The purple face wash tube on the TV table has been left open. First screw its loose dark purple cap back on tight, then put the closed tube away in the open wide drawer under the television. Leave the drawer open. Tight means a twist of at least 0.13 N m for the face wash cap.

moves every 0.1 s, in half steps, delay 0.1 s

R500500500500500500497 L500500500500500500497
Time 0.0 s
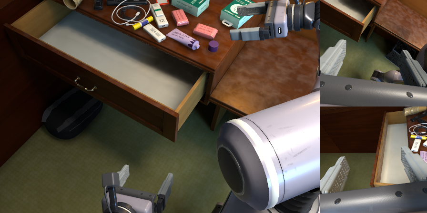C556 R551637412412537530534503594094e634680401 L493664317533548581595482473094e461693228

R493514513 L500502507502504504500
R485534531500502500495 L497506518507508510493
R474556553498504499500 L496512529514512518500
R465570566498504499500 L493514537518516523497
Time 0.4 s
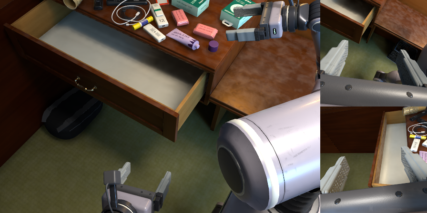C556 R548644418413538531535503594089e634684399 L493665320533546582594490467087e461694229

R463578572500504500500 L492516541521518525500
R463580575500506500495 L492516541521520525497
R463580575 L495516541520520527500
R460580575498506499500e504502495 L493516540520518527496
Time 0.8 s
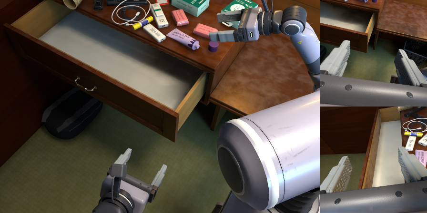C556 R540661433414538534538503593084e635690395 L492669329537541584588513455081e464699233

R460582575500506497500 L494516542521518525500
R462580576500506497496 L493516540521518525497
R464580577500506497500 L493516540520520527500
R467580580496508495497 L494516542520520527497
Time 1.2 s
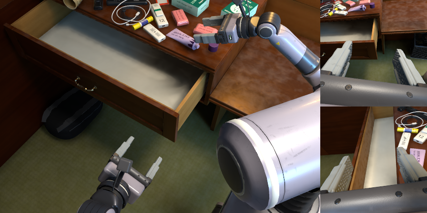C556 R532678449416540537541503591080e634688397 L491672337541536584577536447074e466702238

R474580580493512490500 L494514542520520527500
R481576580489516482500 L493516540521518525497
R494564572486518475500 L493516540521518525500
R511546560484520471495 L496518539520520527496
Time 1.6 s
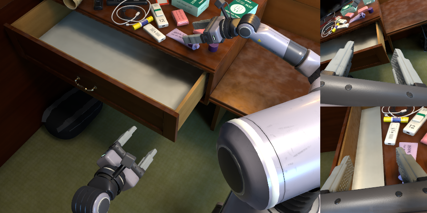C556 R528694464425553541550504586077e629679404 L489676346546532583560557444068e467703244

R525528543481520469500 L495516541520520527500
R532514531481520469500 L493516540521518525497
R534506522482518470500 L495516538521518525500
R536504519482518470500 L495516538520518527497
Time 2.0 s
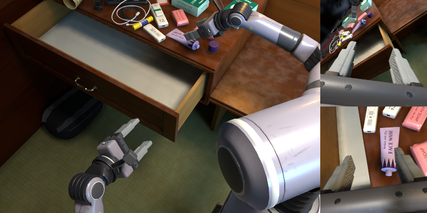C556 R534698472445573542563502578072e624672410 L488679355552529580540575447061e469704250

R537504517481518469500 L493516540520518527500
R535502516481518471497 L493518540521518525500
R531502512484516474497 L495518538521518525500
R523500509488512479500 L495518538520518527500
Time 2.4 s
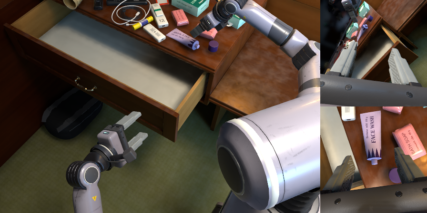C556 R542699475467587537572498569069e614673413 L487683363557528577518588455058e470703258

R514500505492506487500 L495514534518516523500
L497510525513512517500
L499506514507508510500
hold
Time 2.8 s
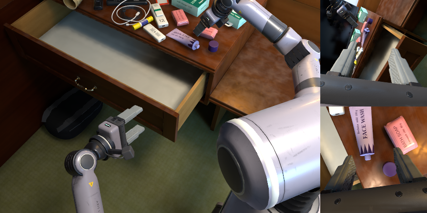C556 R544699475473590534574496567069e611673414 L486685368561528574502593463058e471701264

hold
R497504500500500500497
R486520499500500500497
R473540500
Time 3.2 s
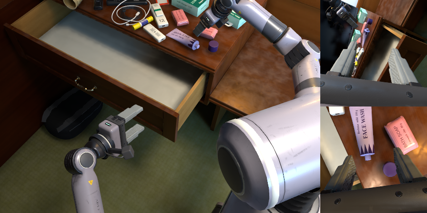C556 R542700475473590534574496567069e611673414 L487685368561529574501593463058e471701264

R464558501499502502500
R465566504
R474566508502500501493
R483560513502500501491
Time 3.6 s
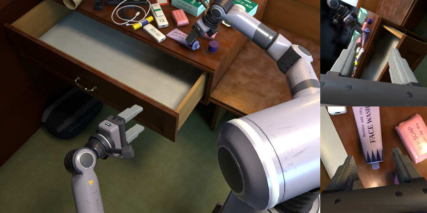C556 R536713476473590534574497567059e606679413 L486686369561529574502593463058e471701264

R489550512
R491540509
R496522505
hold
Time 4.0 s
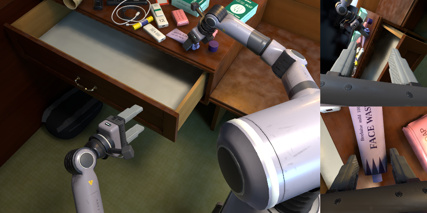C556 R534722478473590534574497567057e603682413 L486686368561529574502593463058e471701264

R500500500
R500500500500500500486
hold
hold
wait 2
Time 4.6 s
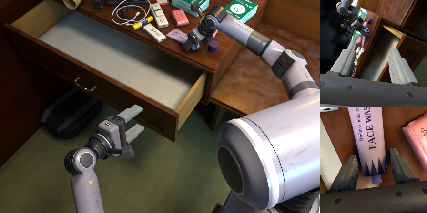C556 R534722478473590534574497567047e604682413 L486686368561529574502593463058e471701264

hold
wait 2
R500472500500498500497
R498442499499498502500
R497414493499496502500 L500500500
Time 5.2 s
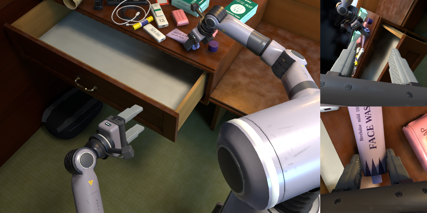C556 R534718478472590534574497568045e603680413 L486686369561529574502593463058e471701264

R495404479496494502500e491478509
R485418449493492503500
R474444420492488504500
R470470402492488504500
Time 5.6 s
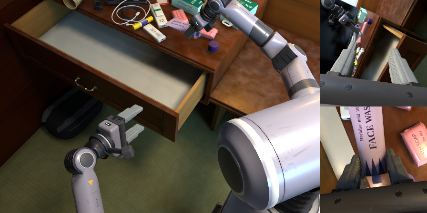C556 R532702473469590530571501570045e602677415 L486686369561529574502593463058e471701264

R469484396492488504500
R466490394491488506500
R466490391491486506500
R466490391491486506500
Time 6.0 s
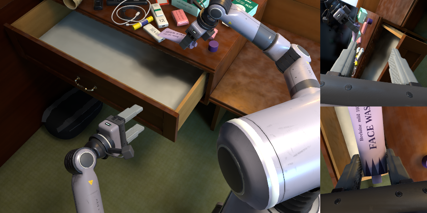C556 R525697450463590522564508576045e606678414 L486686369561529574502593463058e471701264

R466490394491488506500
R466490394491488506500
R466490394492486504500
R466488391492486504500
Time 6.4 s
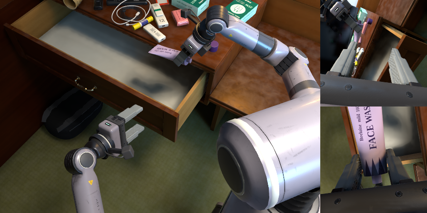C556 R517695427458590513556515581045e602681413 L486686369561529574502593463058e471701264

R466488394491488506500e459524495
R467488392491488506500e453526493
R468488395491486506500e449518492
R466486394491486506500e453500500
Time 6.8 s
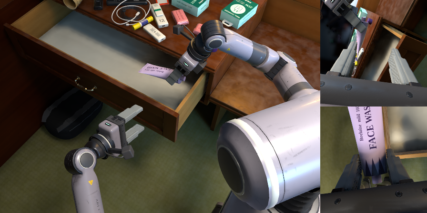C556 R510692405454589504548521585045e592685412 L486686369561529574502593463058e471701264

R467488392491486506500e450498498
R468488395492488504500
R468488400494488505500e440502491
R474490420494490505500e456492495
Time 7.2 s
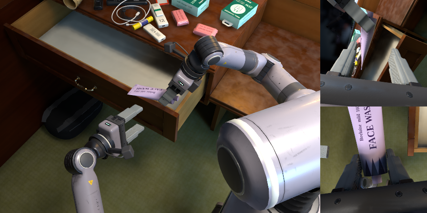C556 R503690383451587494539528588045e580685411 L486685369561529574502593463058e471701264

R482492443495492504500e470490498
R491494471
R498498489
hold
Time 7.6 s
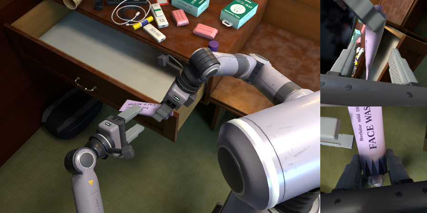C556 R500688372450586490535531589045e576684411 L486686369561529574502593463058e471701264

hold
hold
hold
L511504515500500500497
L522510531501498498500
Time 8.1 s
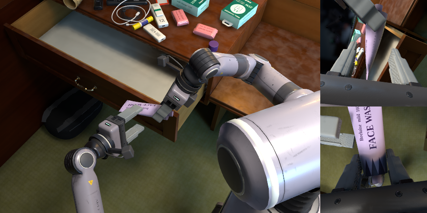C556 R500688372450586490535531589045e576684411 L486686369561529574502593463058e471701265

L533512544500498497500
L536514546
L531512540500498497500
L522510528
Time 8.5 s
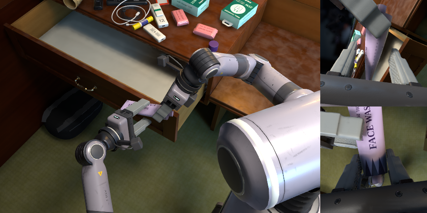C556 R500688372450586490535531589045e576684411 L493688378560528575503593463058e475701271

L511504513
L504500505500500500493
hold
L500500500500500500481
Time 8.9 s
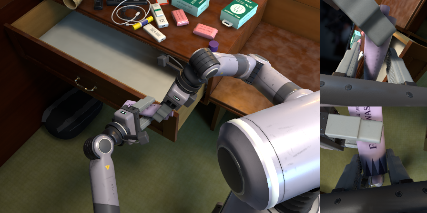C556 R500688372450586490535531589045e576684411 L495689380560527575504593463048e476701273

hold
R500500500 L500500500500500500497
hold
hold
R500500500500500500517
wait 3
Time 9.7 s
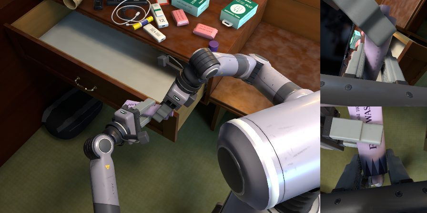C556 R500689372450586490535531589045e576684411 L495689380560527575504593463031e476701273

hold
hold
R507488500
R521466505e511468515
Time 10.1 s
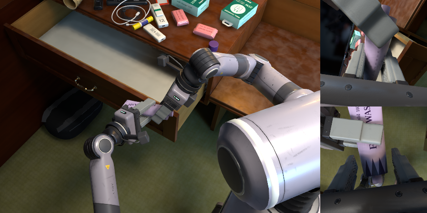C556 R500688372450586489535531589062e576684411 L495689380560527575504593463031e476701273

R538448515500496500500e525450523
R552442530502492497500e543448526
R556462553506484495500e564458521 L501500498496498495500
R552496575510474493500e581476514 L501500498491496489500
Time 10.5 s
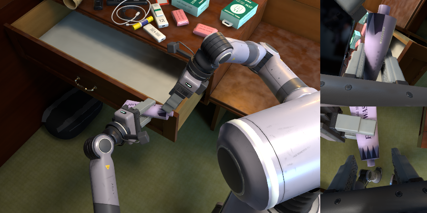C556 R510677379452587489530529591062e585673416 L495689380560527575505592462031e476701273

R549524590510468490500e585492505 L504504498484492481500e506508499
R545534595511466488500e576494501 L504504498479490475500
R545536597513464489500 L505504496477490471500
R544536596513464489500 L505502496477490471500
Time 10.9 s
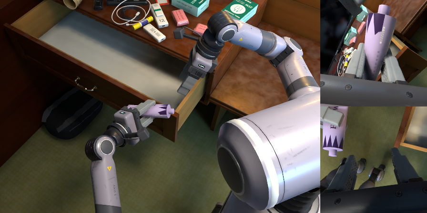C556 R520683398462591485509520598062e601672416 L496690380560527575523584451031e476702272

R544534596513466489500 L505502496477490471500
R547534596515466489500 L505504496475490470500
R545534595515466489500 L505504496477490471500
R544534596513466489500 L506504495477490471500
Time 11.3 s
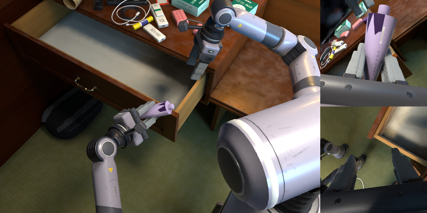C556 R530691418473595485486511598062e609670415 L497691379560527575544567440031e476703271

R544534596513466489500 L505504496477490471500
R545534597514466491500 L505504496477490471500
R547534598515464489500 L505504496477490471500
R546532600514464488500 L505504496475490470500e508506499
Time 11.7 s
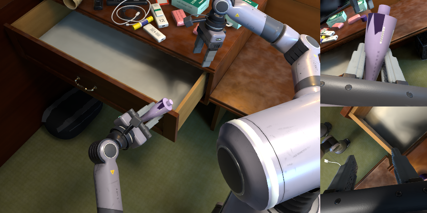C556 R540698439484598488463505593062e609669415 L499692378560527575561546435031e477704270

R544532599513464489500 L505504496475490470500
R543534598514466491500 L507502497477490471500
R543534598515466489500 L505504496477490471500
R541532597515466489500 L505504496476490472500
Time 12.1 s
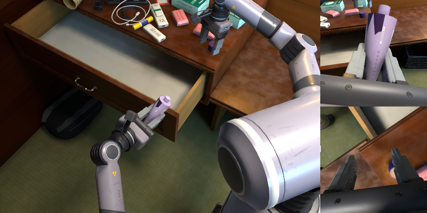C556 R550705459494600494441502581062e605668416 L500692377560527575573519434031e478705270

R535528585513470492500 L505504496479490475500
R528522567510476493500 L504502498484492481500
R515512543506484495500 L502502497491496489500
R503504520 L501500498496498495500
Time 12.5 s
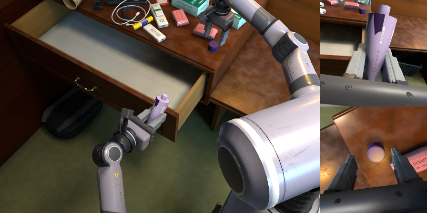C556 R556710473500600499428501569062e599667417 L501693377560528575578501438031e478705269

R499500504
hold
hold
R498516499502500501496
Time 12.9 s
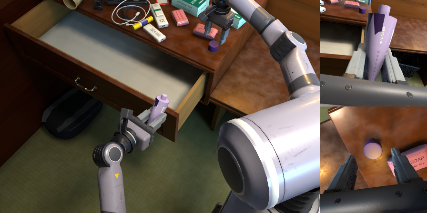C556 R556710474500600499427501569062e599667417 L501693377560528575578500438031e478706269

R500532500502500501492
R501544498
R501546498500500500490
R501540498
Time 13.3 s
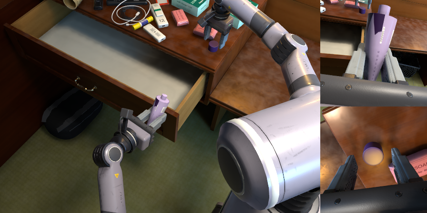C556 R557718473500600500427500569052e600670417 L501693377560528575578500438031e478706269

R500532497
R500518497
R500506500
hold
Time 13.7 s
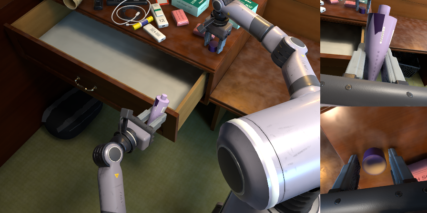C556 R557722473500600500427500569052e601671416 L501693377560528575578500438031e478706269

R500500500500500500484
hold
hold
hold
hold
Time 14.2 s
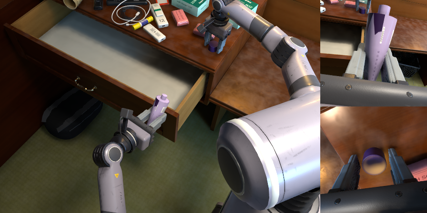C556 R557722473500600500427500569038e601671416 L501693377560528575578500438031e478706269

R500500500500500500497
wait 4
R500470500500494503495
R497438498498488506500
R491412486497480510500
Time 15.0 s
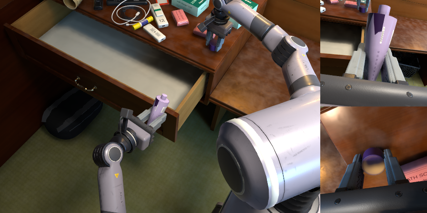C556 R556716473498600500425498566038e601669417 L501693377560528575578500438031e478706269

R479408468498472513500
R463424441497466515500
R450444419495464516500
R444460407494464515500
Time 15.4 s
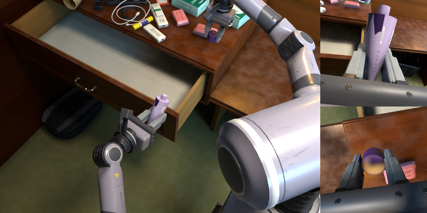C556 R549700462488599496412491547039e606666417 L501693377560528575578500438031e478706269

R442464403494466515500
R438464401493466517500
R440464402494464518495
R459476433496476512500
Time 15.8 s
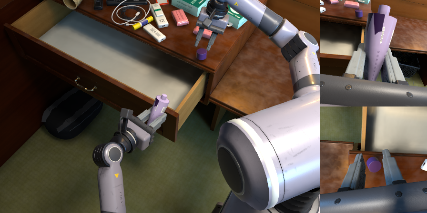C556 R537692442478597488405481524033e607667416 L501693377560528575578500438031e478706269

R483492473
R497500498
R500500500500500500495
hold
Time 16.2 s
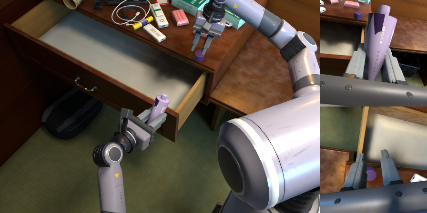C556 R534691439477596486404480520023e606667416 L501693377560528575578500438031e478706269

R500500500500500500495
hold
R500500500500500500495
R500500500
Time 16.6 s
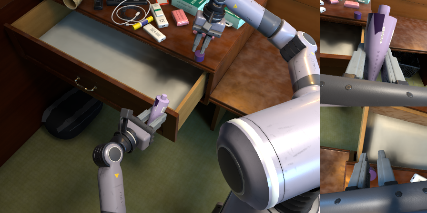C556 R534691439477596487404480520013e606667416 L501693377560528575578500438031e478706269

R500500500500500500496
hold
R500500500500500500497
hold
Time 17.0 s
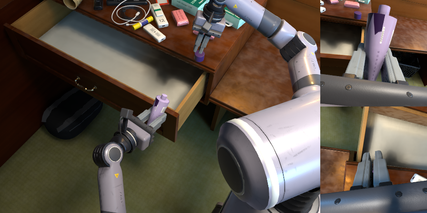C556 R534691439477596487404480520000e606667416 L501693377560528575578500438031e478706269

R500500500500500500540
R505508511502500497540
R508522526506500492540
R514540545508500486540
R518554560511498481522
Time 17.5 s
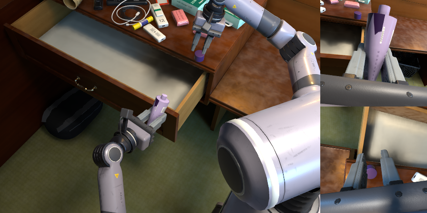C556 R536694442480597489404483520040e605667417 L501693377560528575578500438031e478706269

R521558567512498479500
R521556567512498479500
R518548557511498481500
R512534541509500487500
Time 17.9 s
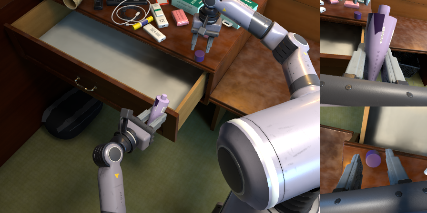C556 R540706456495600496402496517062e599669417 L501693377560528575578500438031e478706269

R508520523506500492500
R503508510
R500502503
hold
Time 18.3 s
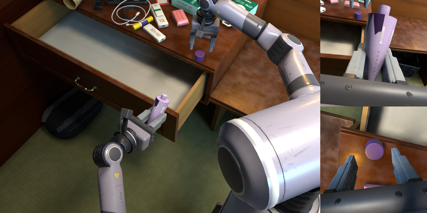C556 R541710460500600500401501517062e597669417 L501693377560528575578500438031e478706269

R501500498502500501497
R500510500
R500526500
R498540499500500500495
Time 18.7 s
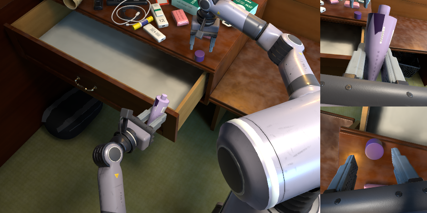C556 R542711460500600500401500517059e598670417 L501693377560528575578500438031e478706269

R498546499500500500493
R500542500
R500536500
R500522500
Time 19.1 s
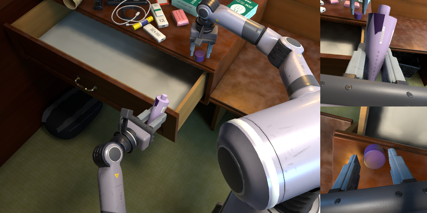C556 R542720460500600500401500517052e598673416 L501693377560528575578500438031e478706269

hold
hold
R500500500500500500484
hold
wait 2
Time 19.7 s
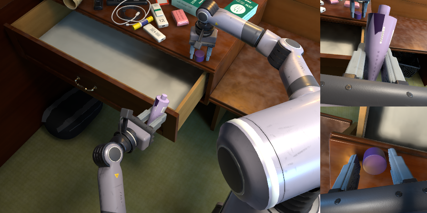C556 R542722460500600500401500517052e598673416 L501693377560528575578500438031e478706269

hold
hold
R500500500500500500497
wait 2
R500472500499496504495
R498440496498490506500
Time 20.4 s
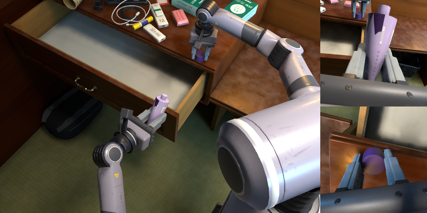C556 R542722460500600500401500517038e599672416 L501693377560528575578500438031e478706269

R493412485497482510500
R482406470495474514500
R470420446494470515500
R458440422493466517500
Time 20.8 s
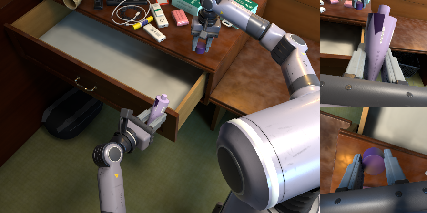C556 R539704456491600497400491503038e600668417 L501693377560528575578500438031e478706269

R454454410493466517500
R452458406493466517500
R451460405493466517500
R451458405493466520500
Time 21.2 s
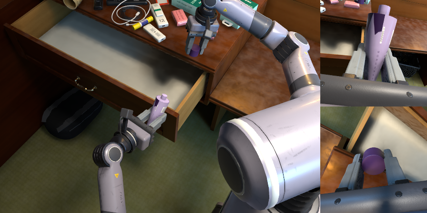C556 R529694437481598489404479479038e600668417 L501693377560528575578500438031e478706269

R451458408493466520500
R452458406491466519500e476494502
R451458405491464519500
R452458406493466517500
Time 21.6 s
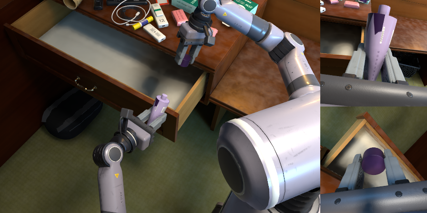C556 R518685418472594479416465458038e595667417 L501693377560528575578500438031e478705269

R452458406494466518500
R454456407493466520500
R454458410491466519500
R456460411493468517500
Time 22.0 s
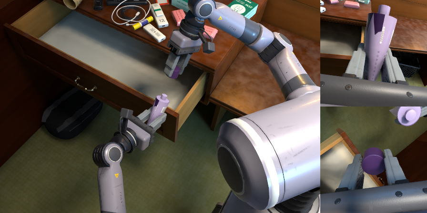C556 R508676398466588467434453441038e584668417 L501693377560528575578500438031e478706269

R464468427495474514500
R476476448498474513500
R487488473512452524500
R495496494526432536500
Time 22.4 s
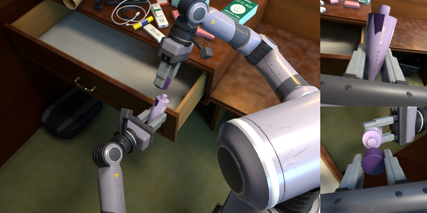C556 R501670384466584457454445430038e576669415 L501693377560528575578500438031e478706269

R500500500522448528500
hold
R500500500
hold
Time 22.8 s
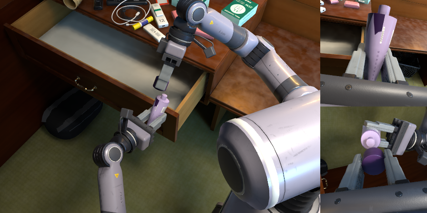C556 R501670384465583457485450415038e576669415 L501693377560528575578500438031e478706269

R503502500500500500507
R517510493502500501500
R529518487
R523522485
R508520489
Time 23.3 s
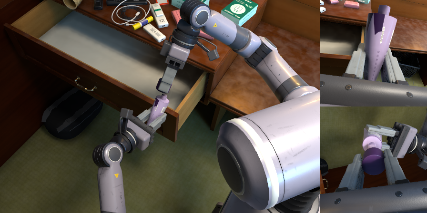C556 R505672382465584458485451414038e580671415 L501693377560528575578500438031e478706269

R496518492
R493518493
R495510494
R498504496
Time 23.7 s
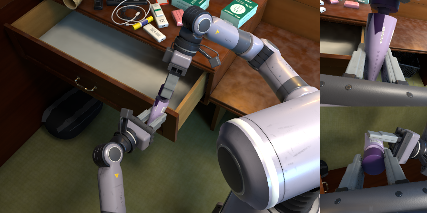C556 R504676380465583458485450414038e580673415 L501693377560528575578500438031e478706269

hold
hold
R498504499
R497508498498506496500
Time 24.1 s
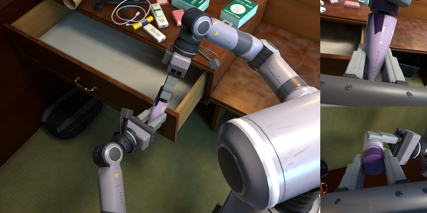C556 R504677380465584458485450414038e580673415 L501693377560528575578500438031e478706269

R495508496485538479500
R497506498471574462500
R498504499462592453500
R500504500461594452500
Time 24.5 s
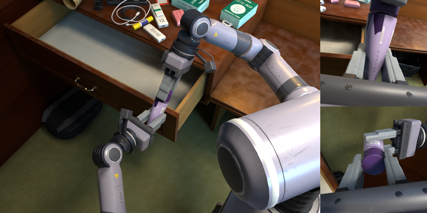C556 R504677380465584458442445440038e581672415 L500694377560528575578500438031e478706269

R500504500461596452500
R498504499460596449500
R498504499460596449500
R499506502460596449500
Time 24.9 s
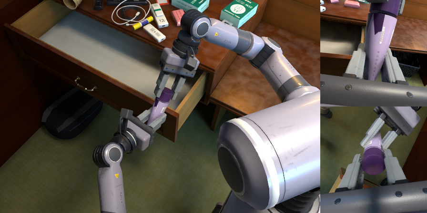C556 R503677380465583458407465508038e581671416 L501693377560528575578500438031e478706269

R500506500460596449500
R500506500460596449500
R500504500459596451500
R500506500459596451500
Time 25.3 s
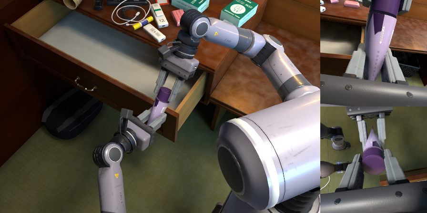C556 R503677380465583458430506571038e583669416 L501693377560528575578500438031e478706269

R500506500460596449500
R498504499462594450500
R498504499461594452500
R500506500461596452500
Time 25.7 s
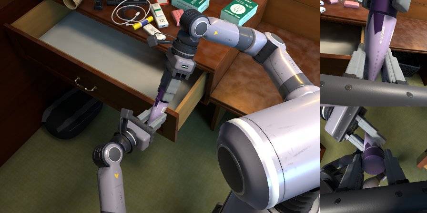C556 R503677380465583457497544590038e584667417 L501693377560528575578500438031e478706269

R501506498462598450500
R501506498462598450500
R501504498462596450500
R501506498460594449500
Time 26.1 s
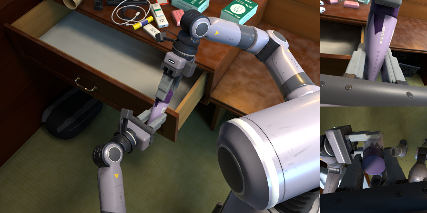C556 R503678380464583458559555559038e585666417 L501693377560528575578500438031e478706269

R501506498460596449500
R501506498462594450500
R501504498466584455500
R501504498469572460500
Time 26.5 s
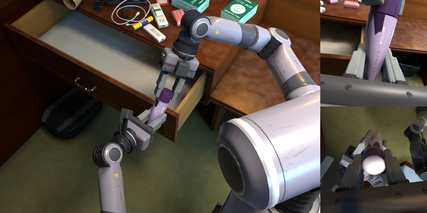C556 R504678380464583458593532485038e586664418 L501693377560528575578500438031e478706269

R501504498476558468500
R501504498482546474500
R500504497489526485500
R500504497495512494500
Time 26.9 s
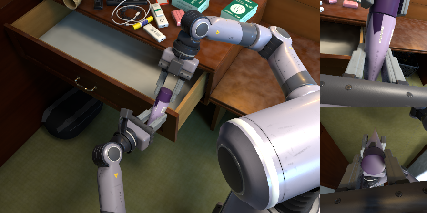C556 R504678380465584458587514453038e586663418 L501693376561528574578499437031e478705269

hold
hold
R500504497498502499520
hold
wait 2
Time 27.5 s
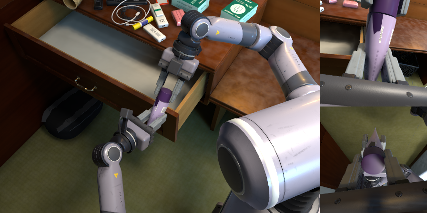C556 R504678380464584458587513452038e587663418 L501693376561528574578500437031e478705269

hold
hold
R500498500502494501516
R500498500514466515500
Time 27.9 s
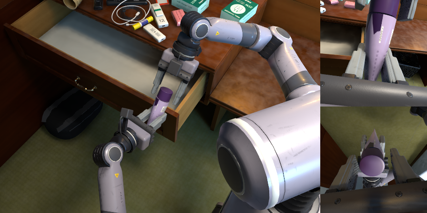C556 R504678380465584458587513453074e586663418 L501693377560528575578500438031e478705269

R501498498526440532500 L500502500502500501500
R504500495524444535500 L499500502507504510500
R507500490515464531500 L496496502515508521500
R507500487510474527500 L495494504520510524500
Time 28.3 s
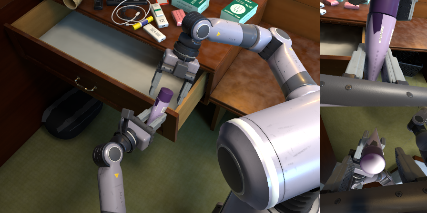C556 R504678379462582458592537489074e588665418 L500693377560528575576509436031e478705269

R507502487511476525500 L495496504521510525500
R505504489512476524500 L495496504521508525500
R505504489514474525500 L496496502521508525500
R503504490514474522500 L496496502521508525500
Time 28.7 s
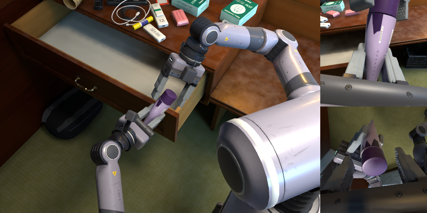C556 R505679376455578457584554510074e593666418 L499692378560528575568532434031e477704270

R500506490518476520500 L495496504521510525500
R500508490519476519500 L495496504520510524500
R500510493519476519500 L495496504520510524500
R499510492520476517500 L495496504520508527500
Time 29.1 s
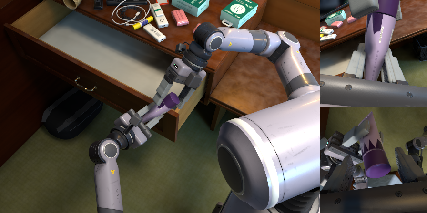C556 R505680374451577459572562531074e594668417 L498691378560528575555553436031e477703271

R496512492524476515500 L496494502520508527500
R494512491525476513500 L496494502521508525500
R494512495525478513500 L495496504520510524500
R492514497526478512500 L496496505520510524500
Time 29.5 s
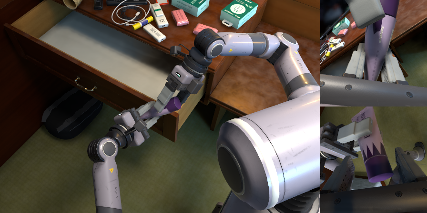C556 R504683373450579464558561554074e593668417 L497690379560528575539571442031e476702271

R492514497529478511495 L496496505520510524500
R491514496530480510500 L496496502521508525500
R490514497531482508491 L496494502521508525500
R488514499530484507500e480492500 L495496504520508524500
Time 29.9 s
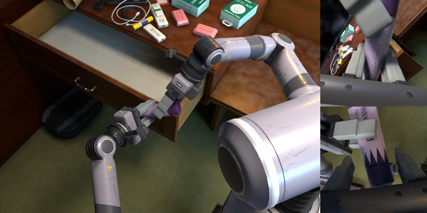C556 R503686372449582474545551574074e589669417 L496690380560528575521585452031e476701272

R487514501531484505488 L495496504520510524500
R488512503529486504500 L496496502518508523500
R489510502523490502500 L496496502514506518500
R494504501513494502500 L499498502507504510500
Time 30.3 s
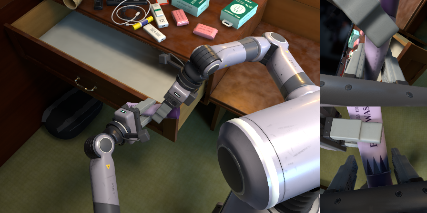C556 R500688372449585486535536587062e584667417 L495689380560528575504592462031e475700273

hold
hold
R500500500500502500481
hold
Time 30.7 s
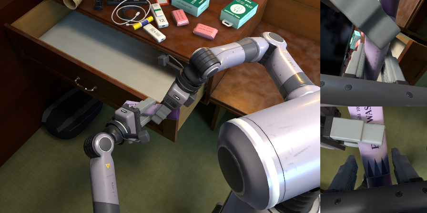C556 R500688372449585487534534588062e584667417 L496689381560528575502593463031e475700273

hold
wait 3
R500500497500498500497 L499500502500500500527
hold
hold
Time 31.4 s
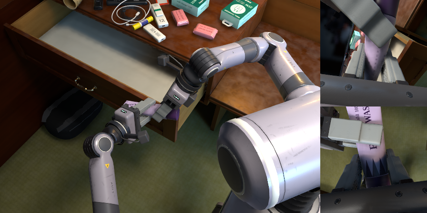C556 R500689373449585488535533588045e584667417 L495689380560529574502593463031e475700273

R501500498 L502500501
hold
hold
R509502511 L495498494
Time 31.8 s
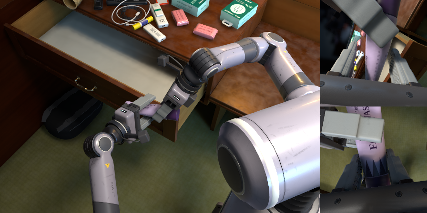C556 R500689372449585488534533588045e584667417 L495689381560529575502593463058e475700273

R524510532500502500500 L484494481
R535522557501502498500 L475488467e490508476
R533532583505504496500 L468486459
R519538600509506494500 L468486459
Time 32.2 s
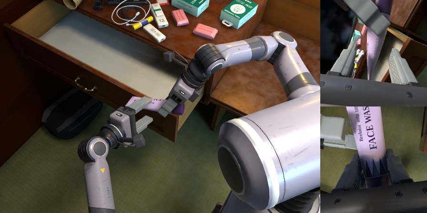C556 R506693384450586490536532588045e596667417 L491687375560528575502593463058e473700269

R498538605512508494500 L475488470
R484540607512510494500 L487494481
R480542609513510492500
R480542606513510492500 L498500499
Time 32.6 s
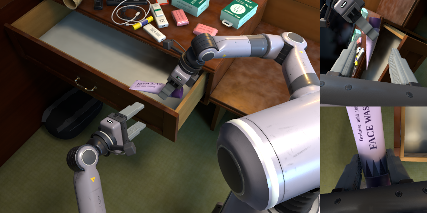C556 R504702406454589500543522588045e599668417 L487685370560528575502593463058e471700265

R478540605513510492500
R478540608513510492500
R478540608515510493500 L500498500502500501500
R481546605514510495500
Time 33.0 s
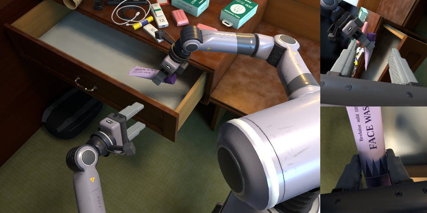C556 R501710426460591509549513586045e595670417 L487685370560528575502593463058e471700266

R480556599512510494500 L500500500
R482570586512508494500
R484584573511506495500
R488596553507504497500
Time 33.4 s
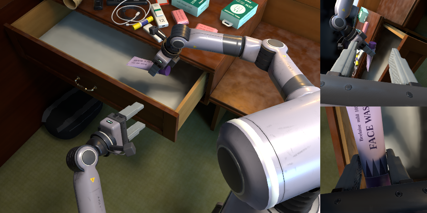C556 R497725447466592520555502584045e585675415 L487685370560528575502593463058e471700265

R491604533506504499500
R493610517
R495614504
R496612499
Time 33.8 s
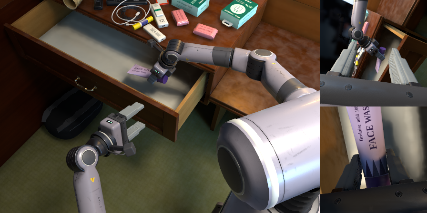C556 R497748452467592523556500583045e580683412 L487685370560528575502593463058e471700265

R497612498
R497602498
R497580498
R497558498
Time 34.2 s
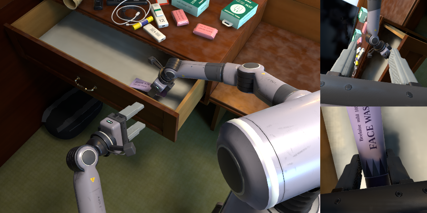C556 R496769452467592523556500583045e572691406 L487685370560528575502593463058e471700265

R498544499
R498530499
R500512500
hold
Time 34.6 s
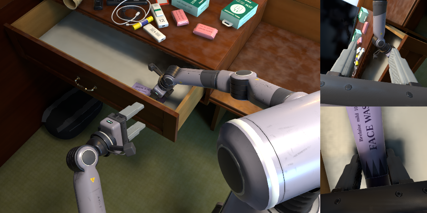C556 R496775452466591523556500583045e569694403 L487685370560528575502593463058e471700265

hold
hold
R501504498498500499517
hold
hold
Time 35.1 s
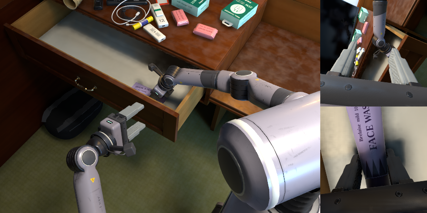C556 R496775452466591523556500583060e569694403 L487685370560528575502593463058e471700265

hold
R501496498
R504472498
R508440496
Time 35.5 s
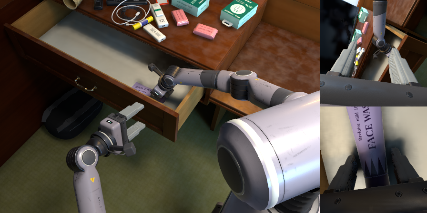C556 R497773451466591523556500583062e571693404 L487685370560528575502593463058e471700266

R509408494
R511394491
R513388492e549448535
R513384492
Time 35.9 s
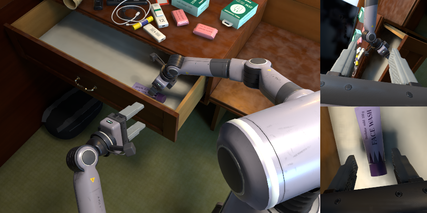C556 R499752450466591523556500583062e582684412 L487685370560528575502593463058e471700266

R514388491
R511392491
R510412493
R506436495
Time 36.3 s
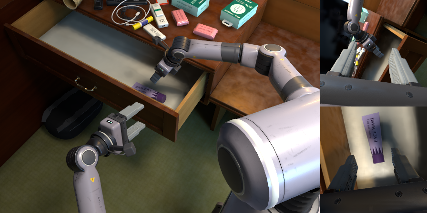C556 R501731448466591523556500583062e589676415 L487685370560528575502593463058e471700266

R504466498
hold
hold
hold
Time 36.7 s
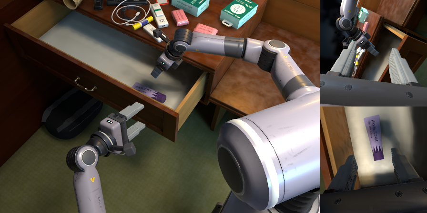C556 R502726448466591523556500583062e589674416 L487685370560528575502593463058e471700266

hold
hold
hold
hold
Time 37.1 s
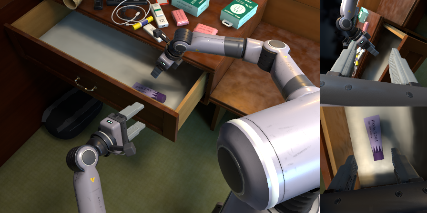C556 R501727448466591523556500583062e589674416 L487685370560528575502593463058e471700266

hold
hold
hold
hold
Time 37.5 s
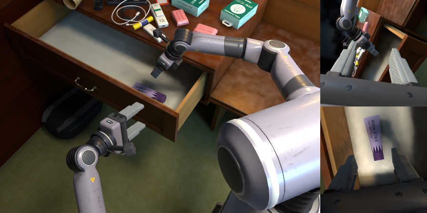C556 R501727448466591523556500583062e589674416 L487685370560528575502593463058e471700265

done
